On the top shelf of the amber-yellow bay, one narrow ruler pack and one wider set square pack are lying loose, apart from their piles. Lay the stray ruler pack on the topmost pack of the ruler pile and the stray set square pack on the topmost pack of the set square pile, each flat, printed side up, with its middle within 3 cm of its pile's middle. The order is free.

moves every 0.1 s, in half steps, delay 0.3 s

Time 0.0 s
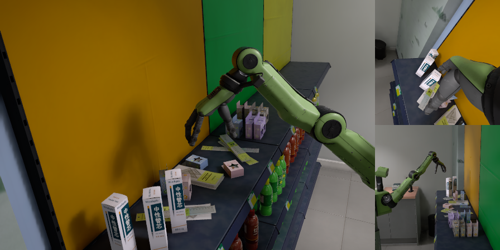C522 R509588440500600500402500479096t515488623i521606624m504606625r487607622e586588449

hold
R500496500
R500488500e500488500
R500478500e498478500
R500466500e498466500
R500458498e502458500
R500448498e504452500
R500444500e506450500
R500446500e504452500
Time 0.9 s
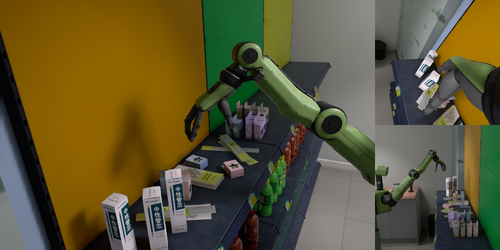C522 R509582441500600500402500479096t515488623i521606624m504606625r487607622e586581449

R498450500e502454500
R496454500e500456500
R496456500e500456500
R498452500e500456500
R498452500e502456500
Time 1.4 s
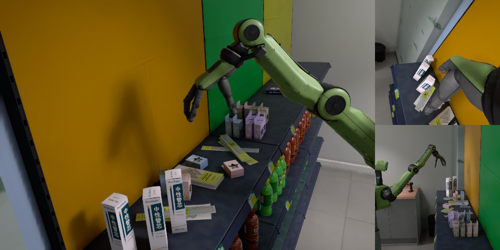C522 R509568440498600500402498480096t515488623i521606624m504606625r487607622e587567449

R498454500e500456500
R498452500e500456500
R498452500e502454500
R498454498e502454500
R498452498e500456500
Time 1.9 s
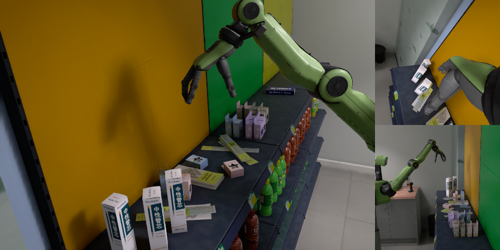C522 R509556441499600500402499479096t515488623i521606624m504606625r487607622e586555449

R498452500e500456500
R498454500e500456500
R498460500e498458500
R498470500e496466500
R498482500e496480500
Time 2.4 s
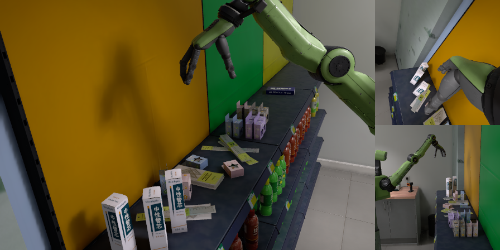C522 R509543440499600500402499479096t515488623i521606624m504606625r487607622e586543449

hold
hold
hold
hold
hold
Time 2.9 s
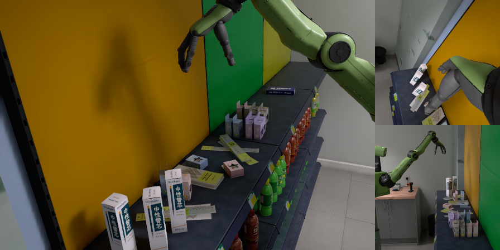C522 R509538440500600500402500479096t515488623i521606624m504606625r487607622e586538449

Ri499500500m500491500r500498500
Ri497500500m500470494r500475500
Ri495500500m501448474r501445484
Ri495500500m502450454r502442458
Rm502471458r503464447
Rr501490465
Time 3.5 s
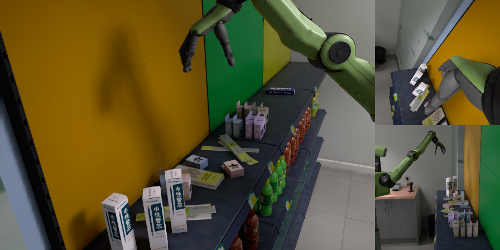C522 R509538440500600500402500479092t515488623i519606624m504584622r487589622e586538449

Rr501499485
Rm500500498r500499495
R496502500500502500500t500504501i500491502
R480520505494510500500t500512502i500483502r500500499
R461542509490520499500t500511501
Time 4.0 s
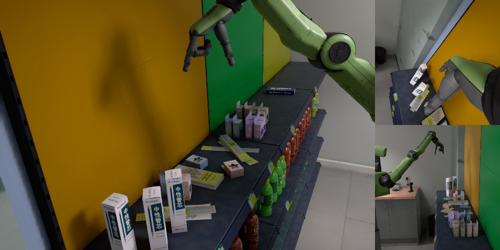C522 R509538441500600500402500479072t515488623i515605624m506543575r490541568e586538449

R451560515488526499500t500512500i500496500
R447568516486530499500t500503500i500501500
R451572517486530499500t500507501i500490500m500500499r500500499
R461570517486530499500t500503500i500498500m500500499r500499500
R469572520486530501500t500510500i500494500r500500499
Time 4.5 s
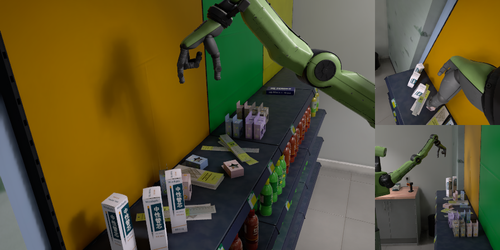C522 R500548443499600492400499495050t515502625i515590626m506544575r490540566e578548449

R471576520488530503500t501523498i502482499m500500497r500500497
R473582520488530501500t500498499i500503499m500500501r500500501
R479584521488530501500
R487586521488530503500i499513500m500500502r500500502
R495588520490530505500
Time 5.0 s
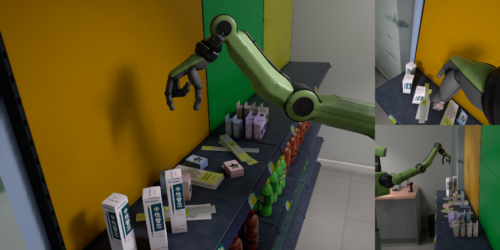C522 R490568447495598480403499524026t516519624i516575626m506544572r490540564e568571451

R503588520490530505500t500498500
R509590521490530505500
R517592519489530507500
R525594518489530507500
R535592516489528509500
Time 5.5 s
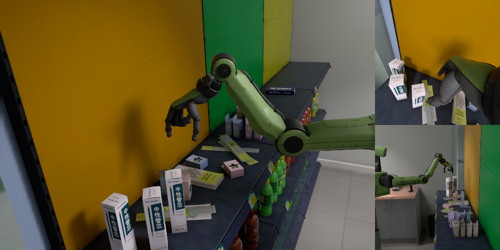C522 R487592453484595473414500551046t515505624i515589626m506543574r490540566e565599454

R543588513489528509500
R545586511491524509500
R537586509493518508500
R514590505496510504500
R490592501
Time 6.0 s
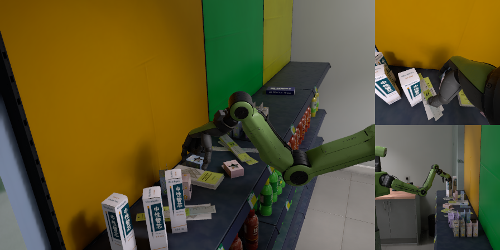C522 R495616457468590470431499572046t515505624i515589626m506543574r490540566e573629461

R480590499
R480582497500498500500
R484568497500496500500
R488554499
R494532500
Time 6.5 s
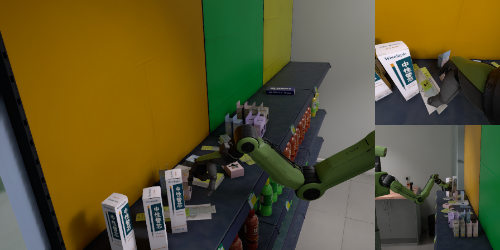C522 R495643458464588470435499576046t515505624i515589626m506543574r490540566e586648465

hold
hold
hold
hold
R494514500
R486526499500498500500
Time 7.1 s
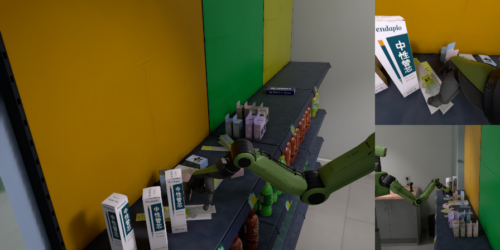C522 R494650457464588469434499575046t515505624i515589626m506543574r490540566e588651465

R488532499
R492528499
R498522500
R500516500
hold
R500510500
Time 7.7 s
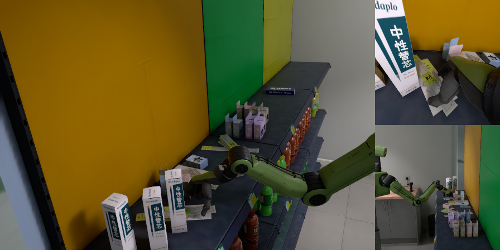C522 R491657457465588469433500574046t515505624i515589626m506543574r490540566e589652465

Rt498500500
Ri500499499
R500508502t497500500
R504506504502500498500
R510502505
R517500509504500496500t496500501i500500501
R525502512504500496500t496500501
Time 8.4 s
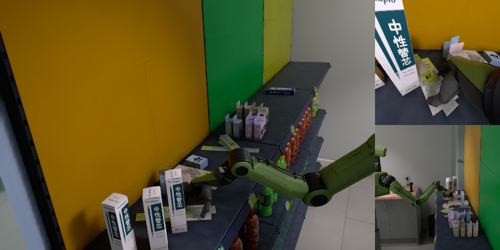C522 R492658457464588468433500574046t517505624i515588625m506543574r490540566e590652464

R529502512504500496500t496501500
R531502510504500494500
R532504508507500492500
R532504508507498492500t497500500
R532502506506498494500
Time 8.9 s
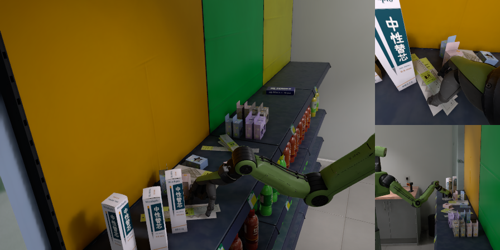C522 R497657459467590471434499575045t515506625i515588626m506543574r490540566e592654467

R528502506506498494500t497499500
R522504506506496494500t497499499
R514504503
R508504503502498496500t498499499
hold
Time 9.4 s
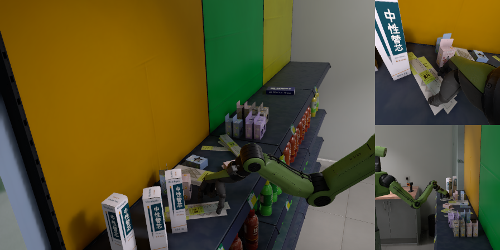C522 R504657460471592475433499574045t514506625i515588626m506543574r490540566e595656468

hold
R506502504504498494500
R510502507507496488500
R515502511507496490500t499500501
R521502513507498492500t501500501
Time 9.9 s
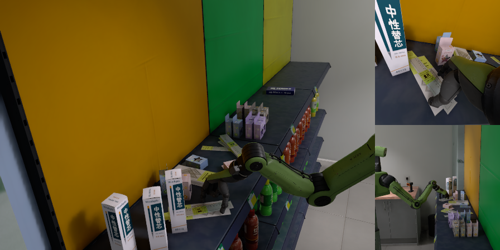C522 R507657460475594476431500573046t514505624i515588626m506543574r490540566e595656469

R527502518509498491500t502501501i499500500
R531502520511494489500
R531502520515490485500t501507500i500494500m500500499r500500499
R531502520517486483500t501514500i501487500m500500497r500500497
R529502522519484483500t501521498i501479498
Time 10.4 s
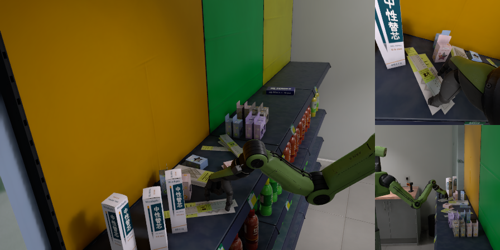C522 R511657463483597482430501571046t514505625i516588626m506543574r490540566e595655471

R526502524519482483500t500512499i500488499m500500497r500500497
R522502526519482483500t499504499m500500497r500500497
R518502527519482485500t499491501i499509501m500500497r500500497
R514502525517484489500t499484501i499515501m500500497r500500497
R513502519513486491500m500500499r500501500
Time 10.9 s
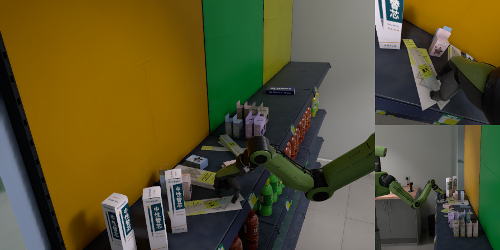C522 R520657470498600496421501561021t516522624i516572625m506544571r490540563e596655474

R509504513509490493500t500497500i500504500m500500506r500500506
R503502510506494496500t500497499i500505499
R502496506i500505500
R500488502500500498500t500497500
R498474498i501503500
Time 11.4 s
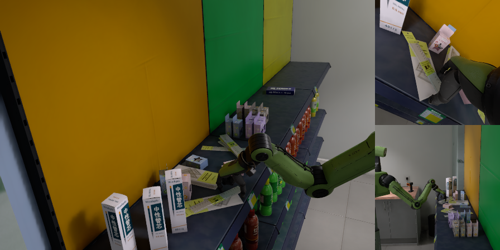C522 R524657476507599510413501550042t515508625i515585626m506543569r490540562e597654478

R494464498500498500500i500499500
R490458497i500498500
R486458499500496500500
R490474499
hold
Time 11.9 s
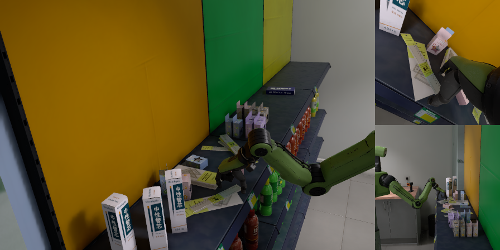C522 R524651476508599512412501548046t515505625i515590625m506544574r490540566e593650477

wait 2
R500500500t500499500i500501500
Rt500496500i500505500
Rt500490500i500511500
Rt500485499i500513499
Rt500487498i500511498
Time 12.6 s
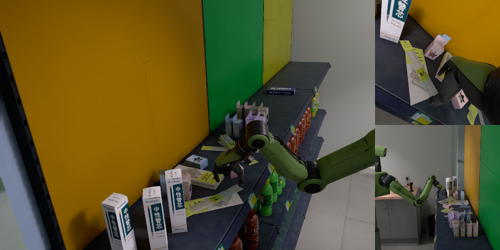C522 R522647476507599512412501547046t515505625i515589626m506544574r490540566e591648477

hold
hold
hold
hold
R494504498494510504500t500513502i500493502
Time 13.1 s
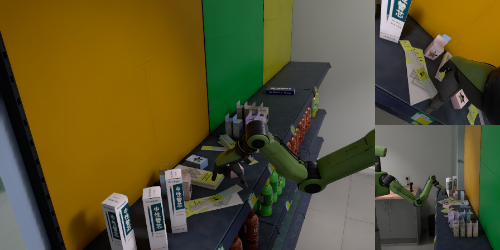C522 R522647476507599512412501547071t515488623i515605624m506544574r490540566e591648477

R488508495487520509500t500516500i500488501
R484508493485524511500t500515497i500488501
R484508493483524511500t500511491i500491498
R482508493485524513500t501512484i500490488
R482510493485522515500t501508488i501488482
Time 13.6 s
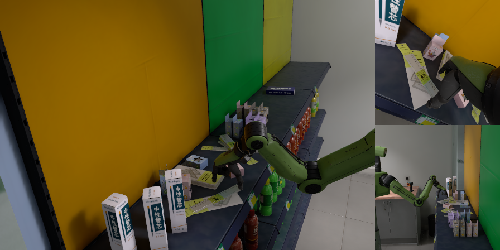C522 R520648476504600505417501555053t515501624i515595626m506544574r490540566e591649477

R485512491485522517500t500505492i501492485
R483510491485522517500
R483510491485520519500t500505498i500498501m500500499r500500499
R481512491485518519500t500499500i500499500m500500501r500501500
R481512491485516521500t500499500i500500499m500500501r500500501
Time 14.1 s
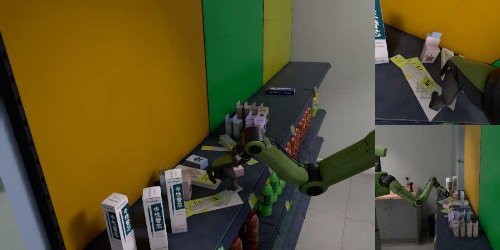C522 R515651473490599491430500572031t516515608i516578608m506544574r490540566e592650476

R479512491484514523500r500500501
R477514488486512523500
R477514488487508519500m500500499
R484508493493504512500
R494502498
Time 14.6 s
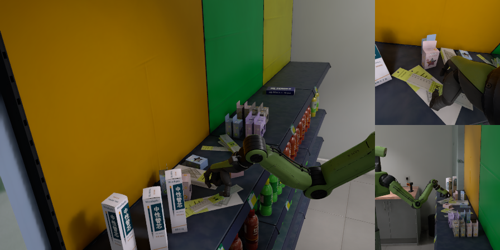C522 R507654470467592479443499582030t516516607i516578607m506544575r490540566e596654475

R500500500500500502500
hold
hold
R498516500
R496532500500498500500
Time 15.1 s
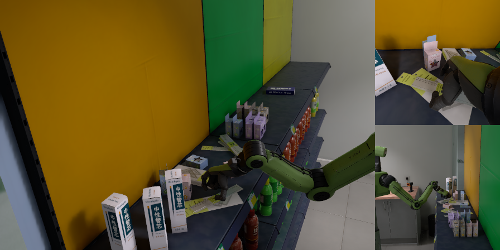C522 R505655469461589476445498583030t516516607i516578607m506544574r490540566e597655475

R498534498
R500524500500498500500
hold
hold
R500502500t500502499i500497500
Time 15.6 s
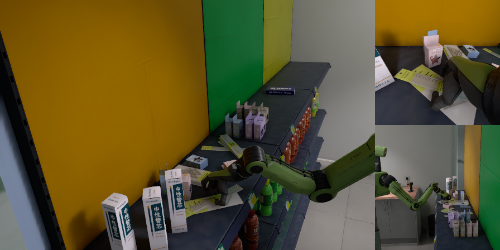C522 R505661469462589475444499583030t516516607i516578607m506544574r490540566e599657475

Rt500504499i500495500
R500502500t500505499
Rt500505500i500495500
Ri500495500
Ri500495500
Rt500500501i500498500
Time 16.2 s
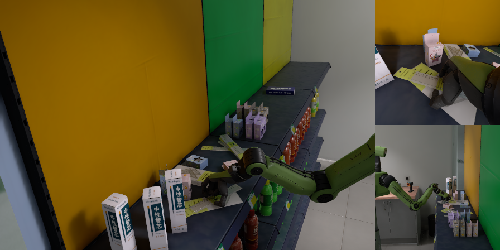C522 R505662469462589476444499583023t516520606i517573607m506544574r490540566e600658475

Rt499499499r500500499
Rt500502499i501497499m500500497r500500497
hold
Rt500504500i501495499m500500497r500500497
Ri500495499m500500497r500500497
Rt499501499i500496499m500500497r500500497
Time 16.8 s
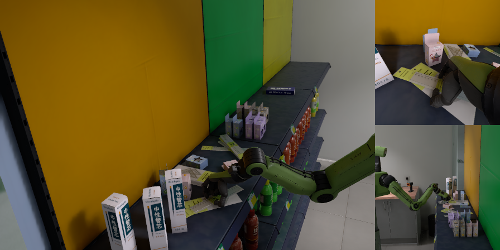C522 R505662469462589476444499583020t517521606i517570608m506544572r490540564e600658475

R500500500t499502499m500500497r500501498
R500488500
R500474500500502500500
R504456502500504500500
R510440505500506500500m500500501
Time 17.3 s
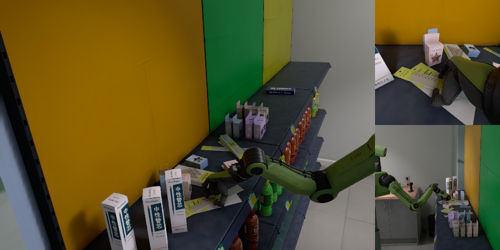C522 R505661469462589476444498583020t517522607i517570608m506544567r490541560e600657475

R513424509500508500500
R517414513500510500500
R521408513500510500500
R523408516500510500500
R526414530504510502500
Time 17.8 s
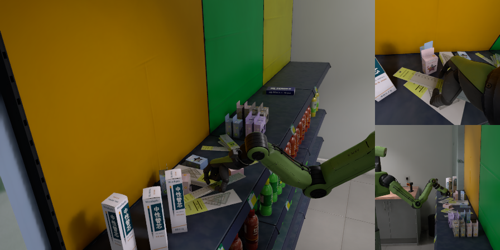C522 R507646470460589478448498586020t517522607i517570608m506544568r490541560e595653476

R529424544506512506500
R530448564507520509500
R526472582507526509500
R526490590508530507500
R524498590508530505500
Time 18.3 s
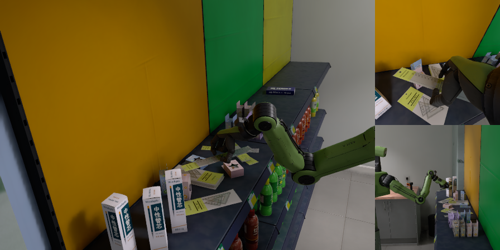C522 R514623479455588485458494591020t517522607i517570608m506544568r490541560e587642481

R524502588506532504500
R524502588506532504500
R524500590506532502500
R526498590504532500500
R524500590504532500500
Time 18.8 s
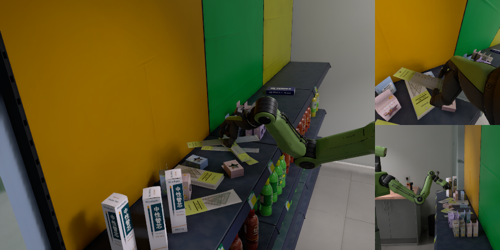C522 R521621506448585506489487598020t517522607i517570608m506544568r490541560e597636500

R522500586502532500500
R521500578502530498500
R519500567500524498500
R513500541500516498500
R507498515
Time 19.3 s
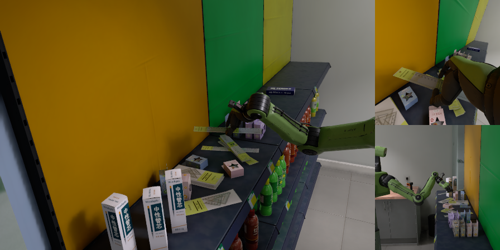C522 R527621530453585522518484597020t517522607i517570608m506544568r490541560e603629510

hold
R500500498
R500502500
R505514518498510500500
R511528539494522500500
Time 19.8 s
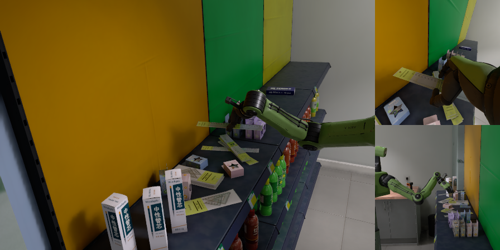C522 R529621536455586526524484596020t517522607i517570608m506544568r490541560e604627512

R515536551492528499500
R516538555492530499500
R516538557492530501500
R516540557492530501500
R516550553492530501500
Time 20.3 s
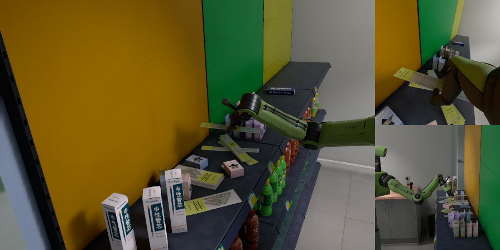C522 R532629546460587529542489590020t517522607i517570608m506544568r490541560e605627513

R515560549492528501500
R512566535492524501500
R507564521494518502500
R503558508498512502500
R502548502
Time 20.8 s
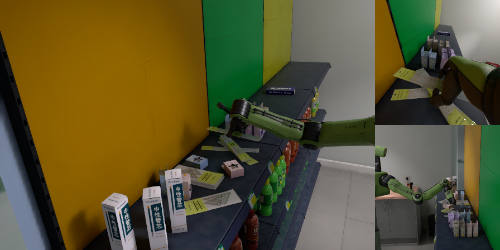C522 R536642559466589531563496578020t517522607i517570608m506544568r490541560e604627512

R500536500
R500528498
R500516498
hold
hold
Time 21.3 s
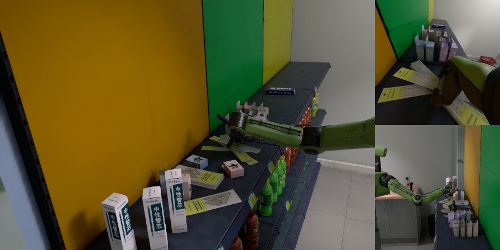C522 R536656561468589532568498573020t517522607i517570608m506544568r490541560e605631510

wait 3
R500498498
hold
hold
Rt500501499i501497499
R500500500i500499500
Rt500499500i500501500
Rt500498500i500502500
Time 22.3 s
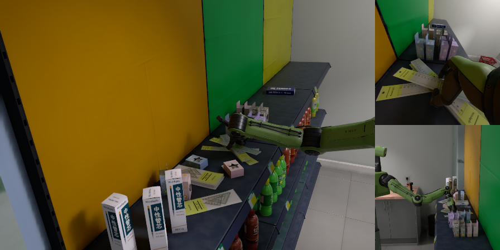C522 R536656561468589532568498573020t517522607i517570608m506544568r490541560e605631510

Rt499496500i499504499
R500494500t499496500i499506499m500500503r500499502
R500486500m500500504r500499504
R500476500t500499500m500500504r500499504
R500466498m500500503r500500503
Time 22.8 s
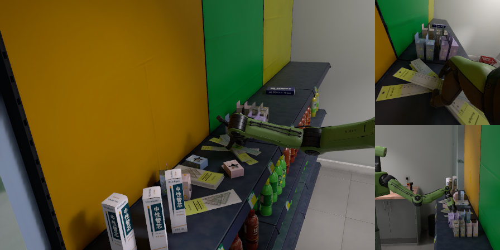C522 R536656561468589532568498573024t516519607i516573608m506544568r490541560e605631510

R500458498500498500500m500500502r500500502
R502458500
R502462500500498500500m500500501
R500478500
hold
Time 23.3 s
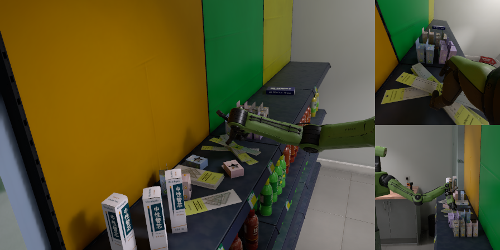C522 R536648561467589531567499574028t516517607i516577607m506544574r490540565e604628511

hold
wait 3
Rt501499504i499503506
Rt502491512i498512514
Rt501481516i499522515
Rt497475511i500523508
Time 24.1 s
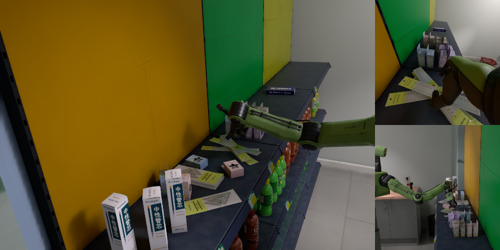C522 R536644561467589531567499574028t516517607i516577608m506544574r490540566e603627512

Rt499481504i501514502
Rt500490500
Rt500496499
hold
R500498498t499505501i500494502
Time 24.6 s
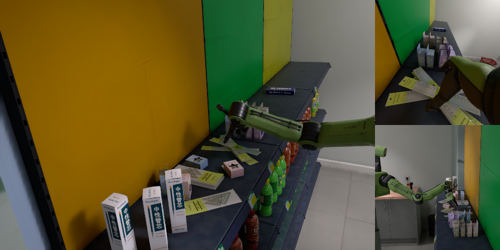C522 R536644561467589531567499574069t516490623i515605623m506544574r490540566e603627512

R497488488500496500500
R492478473500492500500
R485482449500486500500
R479490430500480500500
R475496420502474498500
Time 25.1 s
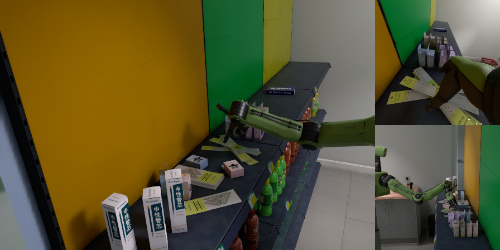C522 R535642558466589530565499576064t515493624i515600626m506544574r490540566e603627511

R473498420502470500500
R473502420502468500500
R473500420500466500500
R474500418498466500500
R472500416496466500500
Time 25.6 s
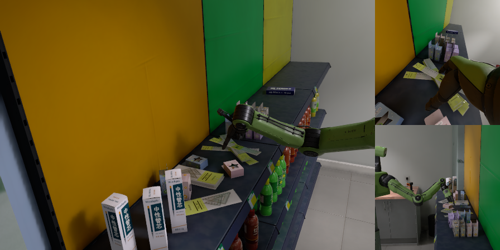C522 R529641540460589523547498588063t515494624i515599626m506544574r490540566e603632509

R473500420498468500500
R475498426498468500500
R475500428498466500500
R475500428500466500500
R475500426500466500500
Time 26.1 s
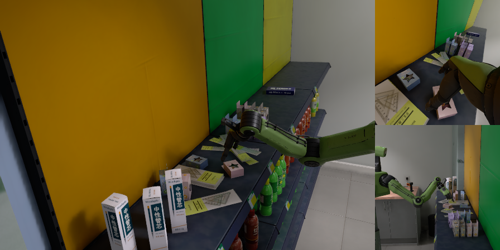C522 R522641516455589507514499599063t515494624i515599626m506544574r490540566e600640500

R473498426498468500500
R473500426498468500500
R473500424500466502500
R473506422500466502500
R473514422500468500500
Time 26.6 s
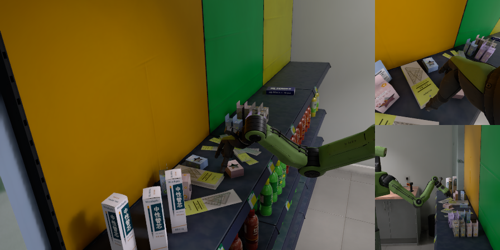C522 R516641498455589494486499599063t515494624i515599626m506544574r490540566e597644493

R475524426500470500500
R477534432500472500500
R480538442500476500500
R483536455498482500500
R490522473498490500500
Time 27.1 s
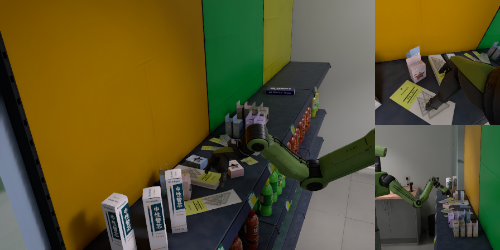C522 R509644477459589481457499590063t515494624i515599626m506544574r490540566e594649481

R497508490
hold
hold
R502520500
R500538500500498500500
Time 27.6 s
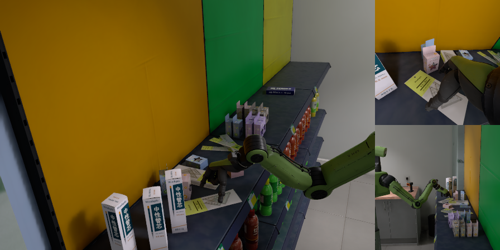C522 R506651469461589476447499585063t515494624i515599626m506544574r490540566e595654475

R500540500
R500528500500498502500
R502516498
hold
R500500500
hold
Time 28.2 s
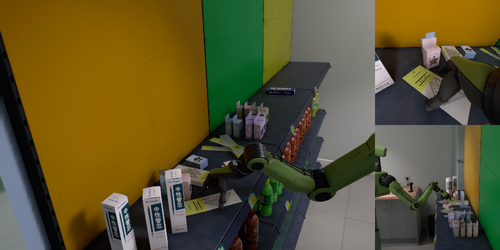C522 R506659469461589476446499584063t515494624i515599626m506544574r490540566e599657476

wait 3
R500502502
hold
Rt499501501
hold
hold
Rt499508500i500493500
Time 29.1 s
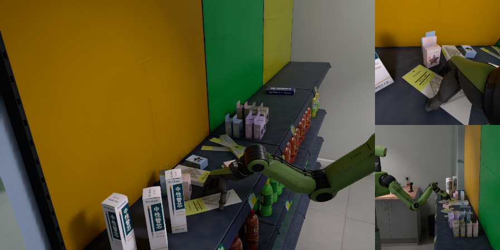C522 R506659469461589476446499584063t516493624i515599626m506544574r490540566e599657476

Rt499510500i500489500
Rt500511500i500490500
Rt499511500i500491500
Rt499500500i500501500
Rt499506500i501494500m500500499r500500499
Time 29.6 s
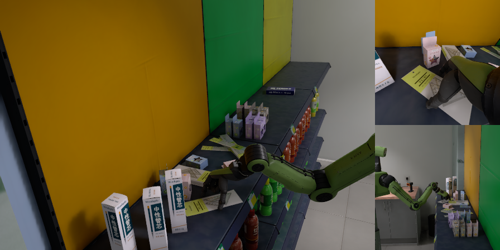C522 R506658469461589476446499584053t516499625i515591626m506544574r490540566e599657475

Rt499506501m500500497r500500498
Rt498507500i500493500r500500497
Rt498509500m500500497r500501498
Ri500494500r500501498
Ri500493500
Rt499509501i500492500m500500499
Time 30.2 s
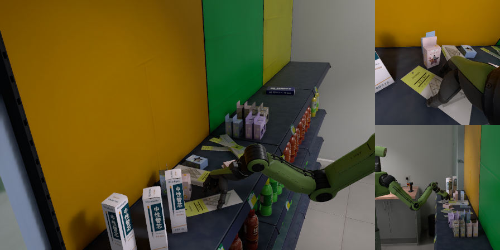C522 R506658469461589476446499584049t517501625i516588626m506544572r490540564e599657476

hold
Rt499510500i500492500
Rt499508500i500495500
Rt498508499i500495499
Rt498508499i500495499
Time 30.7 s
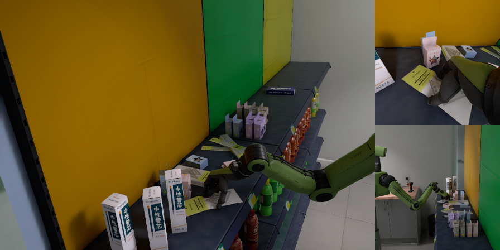C522 R506658469461589476446499584041t517506625i515582626m506544570r490541562e599657476

Rt498509499i500494499
Rt498508500i500494500
Rt499508500i501494500
Rt499508500
Rt498509499i500495499m500500501r500500501
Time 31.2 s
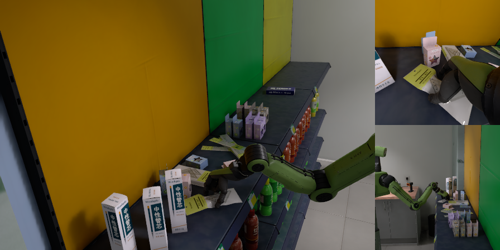C522 R506658469461589475446499584030t517514624i515575625m506544570r490541562e599657475

Ri500495499
Rt499508499i500494499
Rt499508499i500493499
Rt499509499i500493499m500500499r500500499
Rt499509499i501492499
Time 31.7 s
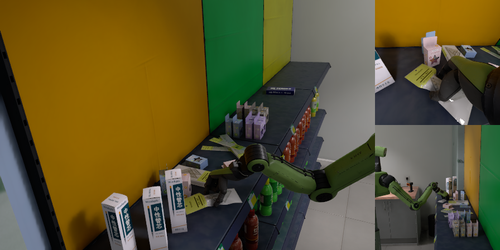C522 R506658469461589475446499584021t517520624i516569624m506544570r490541563e599657475

Rt499510498i501492498
R502492498t499510498i501491498m500500499r500500499
R507478492500498500500t500510498i501491498
R509458487t501508498i501492498m500501498r500500498
R511440483500498500500t501504500i500497500m500500497r500500497
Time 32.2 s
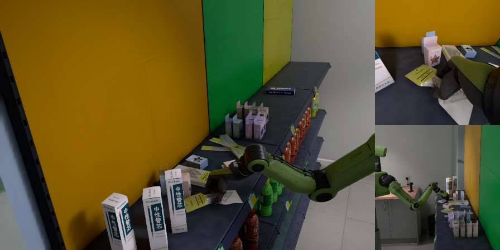C522 R506659469461589476446499584009t517529623i516561624m506543569r490541562e599657476

R509422483t500499501i499501501m500500497
R505410486500498500500t501498501i499503501m500501498r500501498
R503402490i500501501m500501500r500501500
R502402496500498498500m500500501r500500501
R497414520500504498500i500498500m500499502
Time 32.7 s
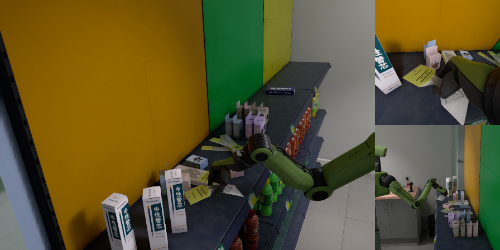C522 R509643465461589475445499583003t516533623i516558624m506544566r490541558e591651473

R487430547500512500500t500501500r500500502
R479458575500520500500i500499500m500500502r500500502
R476484591500524500500t499500500m500500502
R473498596502524500500m500500503r500499502
R471500596502522502500i500499500m500500503r500499502
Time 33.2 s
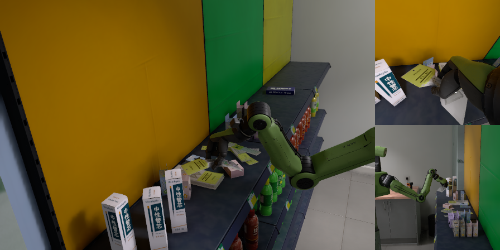C522 R507622469461589477447499585005t517531624i516560625m506544567r490542559e582639473

R473502594502520502500r500499502
R474508590500518500500m500500502r500500502
R477536575500516500500
R478564555502512502500i500499499
R486576529502506502500m500500501r500500501
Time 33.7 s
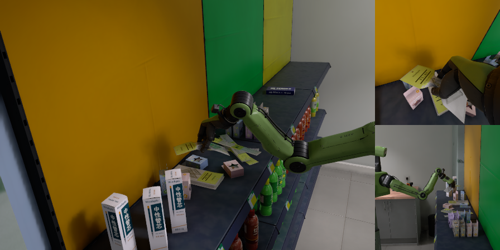C522 R500620495457589485466499594007t516530624i516561626m507544571r490541563e582631484

R491572507t500500501
R494562498
R496550496t500501500
R498530498
R500510500
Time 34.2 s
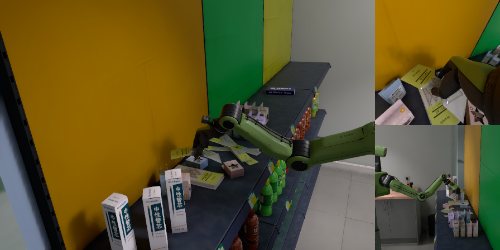C522 R495637507456589489474499597008t515529625i516561625m507543572r490541565e586635487

Rm500500501
hold
hold
hold
hold
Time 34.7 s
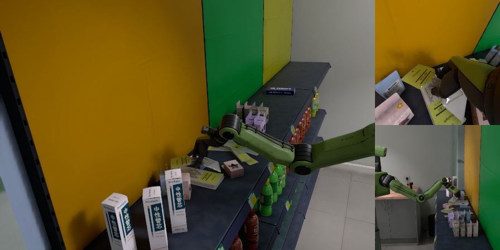C522 R494643507456589489474499597008t516529624i516561625m507543573r490541565e587637487

R502498498
hold
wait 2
R500516500
R500530500
R500534500
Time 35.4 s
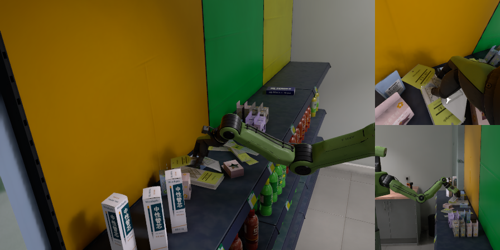C522 R494642507456589489474499597008t516529624i516561625m507543573r490541565e588637487

R500532502
R500526500
R500518500
hold
R500502500500502500500
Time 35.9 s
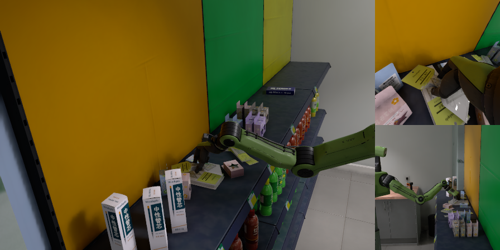C522 R494650507456589489474499597008t516529624i516561625m507543573r490541565e590640487

hold
R500500498500500500500
hold
hold
Rt500501500i500499500
Rt501500500i500499500
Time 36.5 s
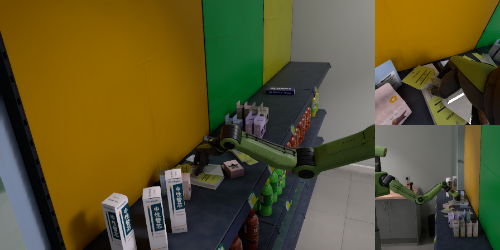C522 R494652507456589489475499597008t516529624i516561625m507543573r490541565e590641487

Rt500498500i500502500
Rt500497500i500503500
Rt500496500i500504500
Rt500493500i500508500
Rt500484499i500518499r500500501
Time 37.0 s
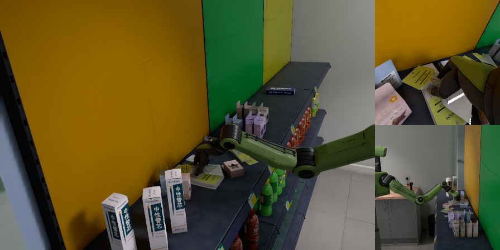C522 R494652507456589489475499597012t516527625i516563625m507544573r490541565e590641487

Rt500475498i500528498m500500501
Rt500469497i500534497
Rt500480498i500520499
Rt500496500i500503500
Rt500505502i500493502
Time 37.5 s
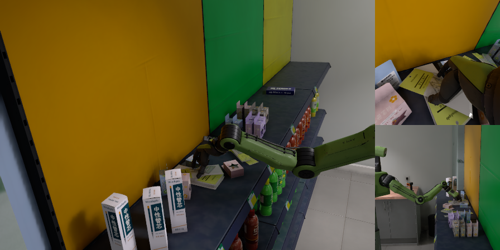C522 R494652507456589489475499597055t516499624i515596624m507543574r490541565e590641487

R500498500
Rt500503501
R502498500i500499500
R502498500
R500496500
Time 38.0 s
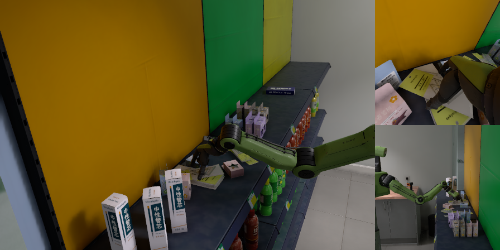C522 R494652507455589489475499597060t515496624i515597625m507544574r490541565e590641487

R500494500
hold
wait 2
R500478498t500498500i500502500
R502454498
R510434497500502500500
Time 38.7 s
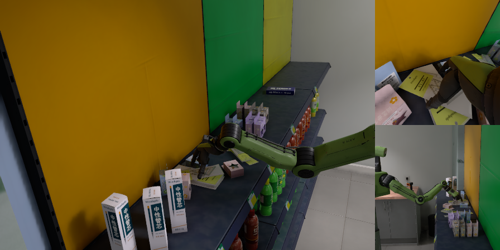C522 R494651507456589489475499597058t515497625i515597625m507544574r490541565e590640488

R519422491
R531422488500504500500
R539428485
R537438485500504500500
R531452488
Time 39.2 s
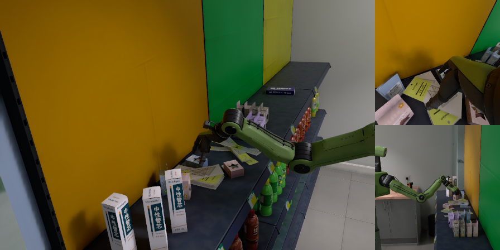C522 R497635506455589490476499597061t515495625i515599625m507544574r490541565e587636488

R519474493
hold
R500500500
hold
hold
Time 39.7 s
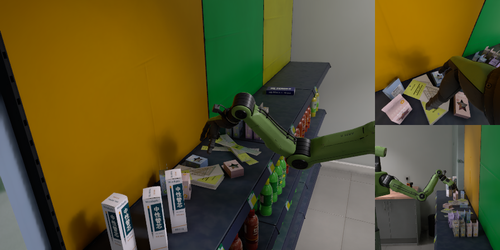C522 R505623503455589491478499598061t515495625i515599625m507544574r490541565e586632490

hold
hold
hold
hold
hold
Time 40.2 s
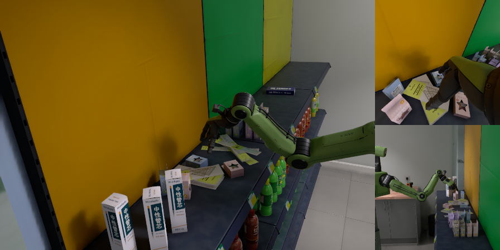C522 R505623503455589491478499598061t515495625i515599625m507544574r490541565e586632489

hold
hold
hold
hold
hold
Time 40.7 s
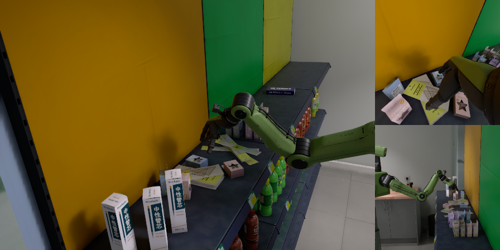C522 R505623503455589491478499598061t515495625i515599625m507544574r490541565e586632489

done
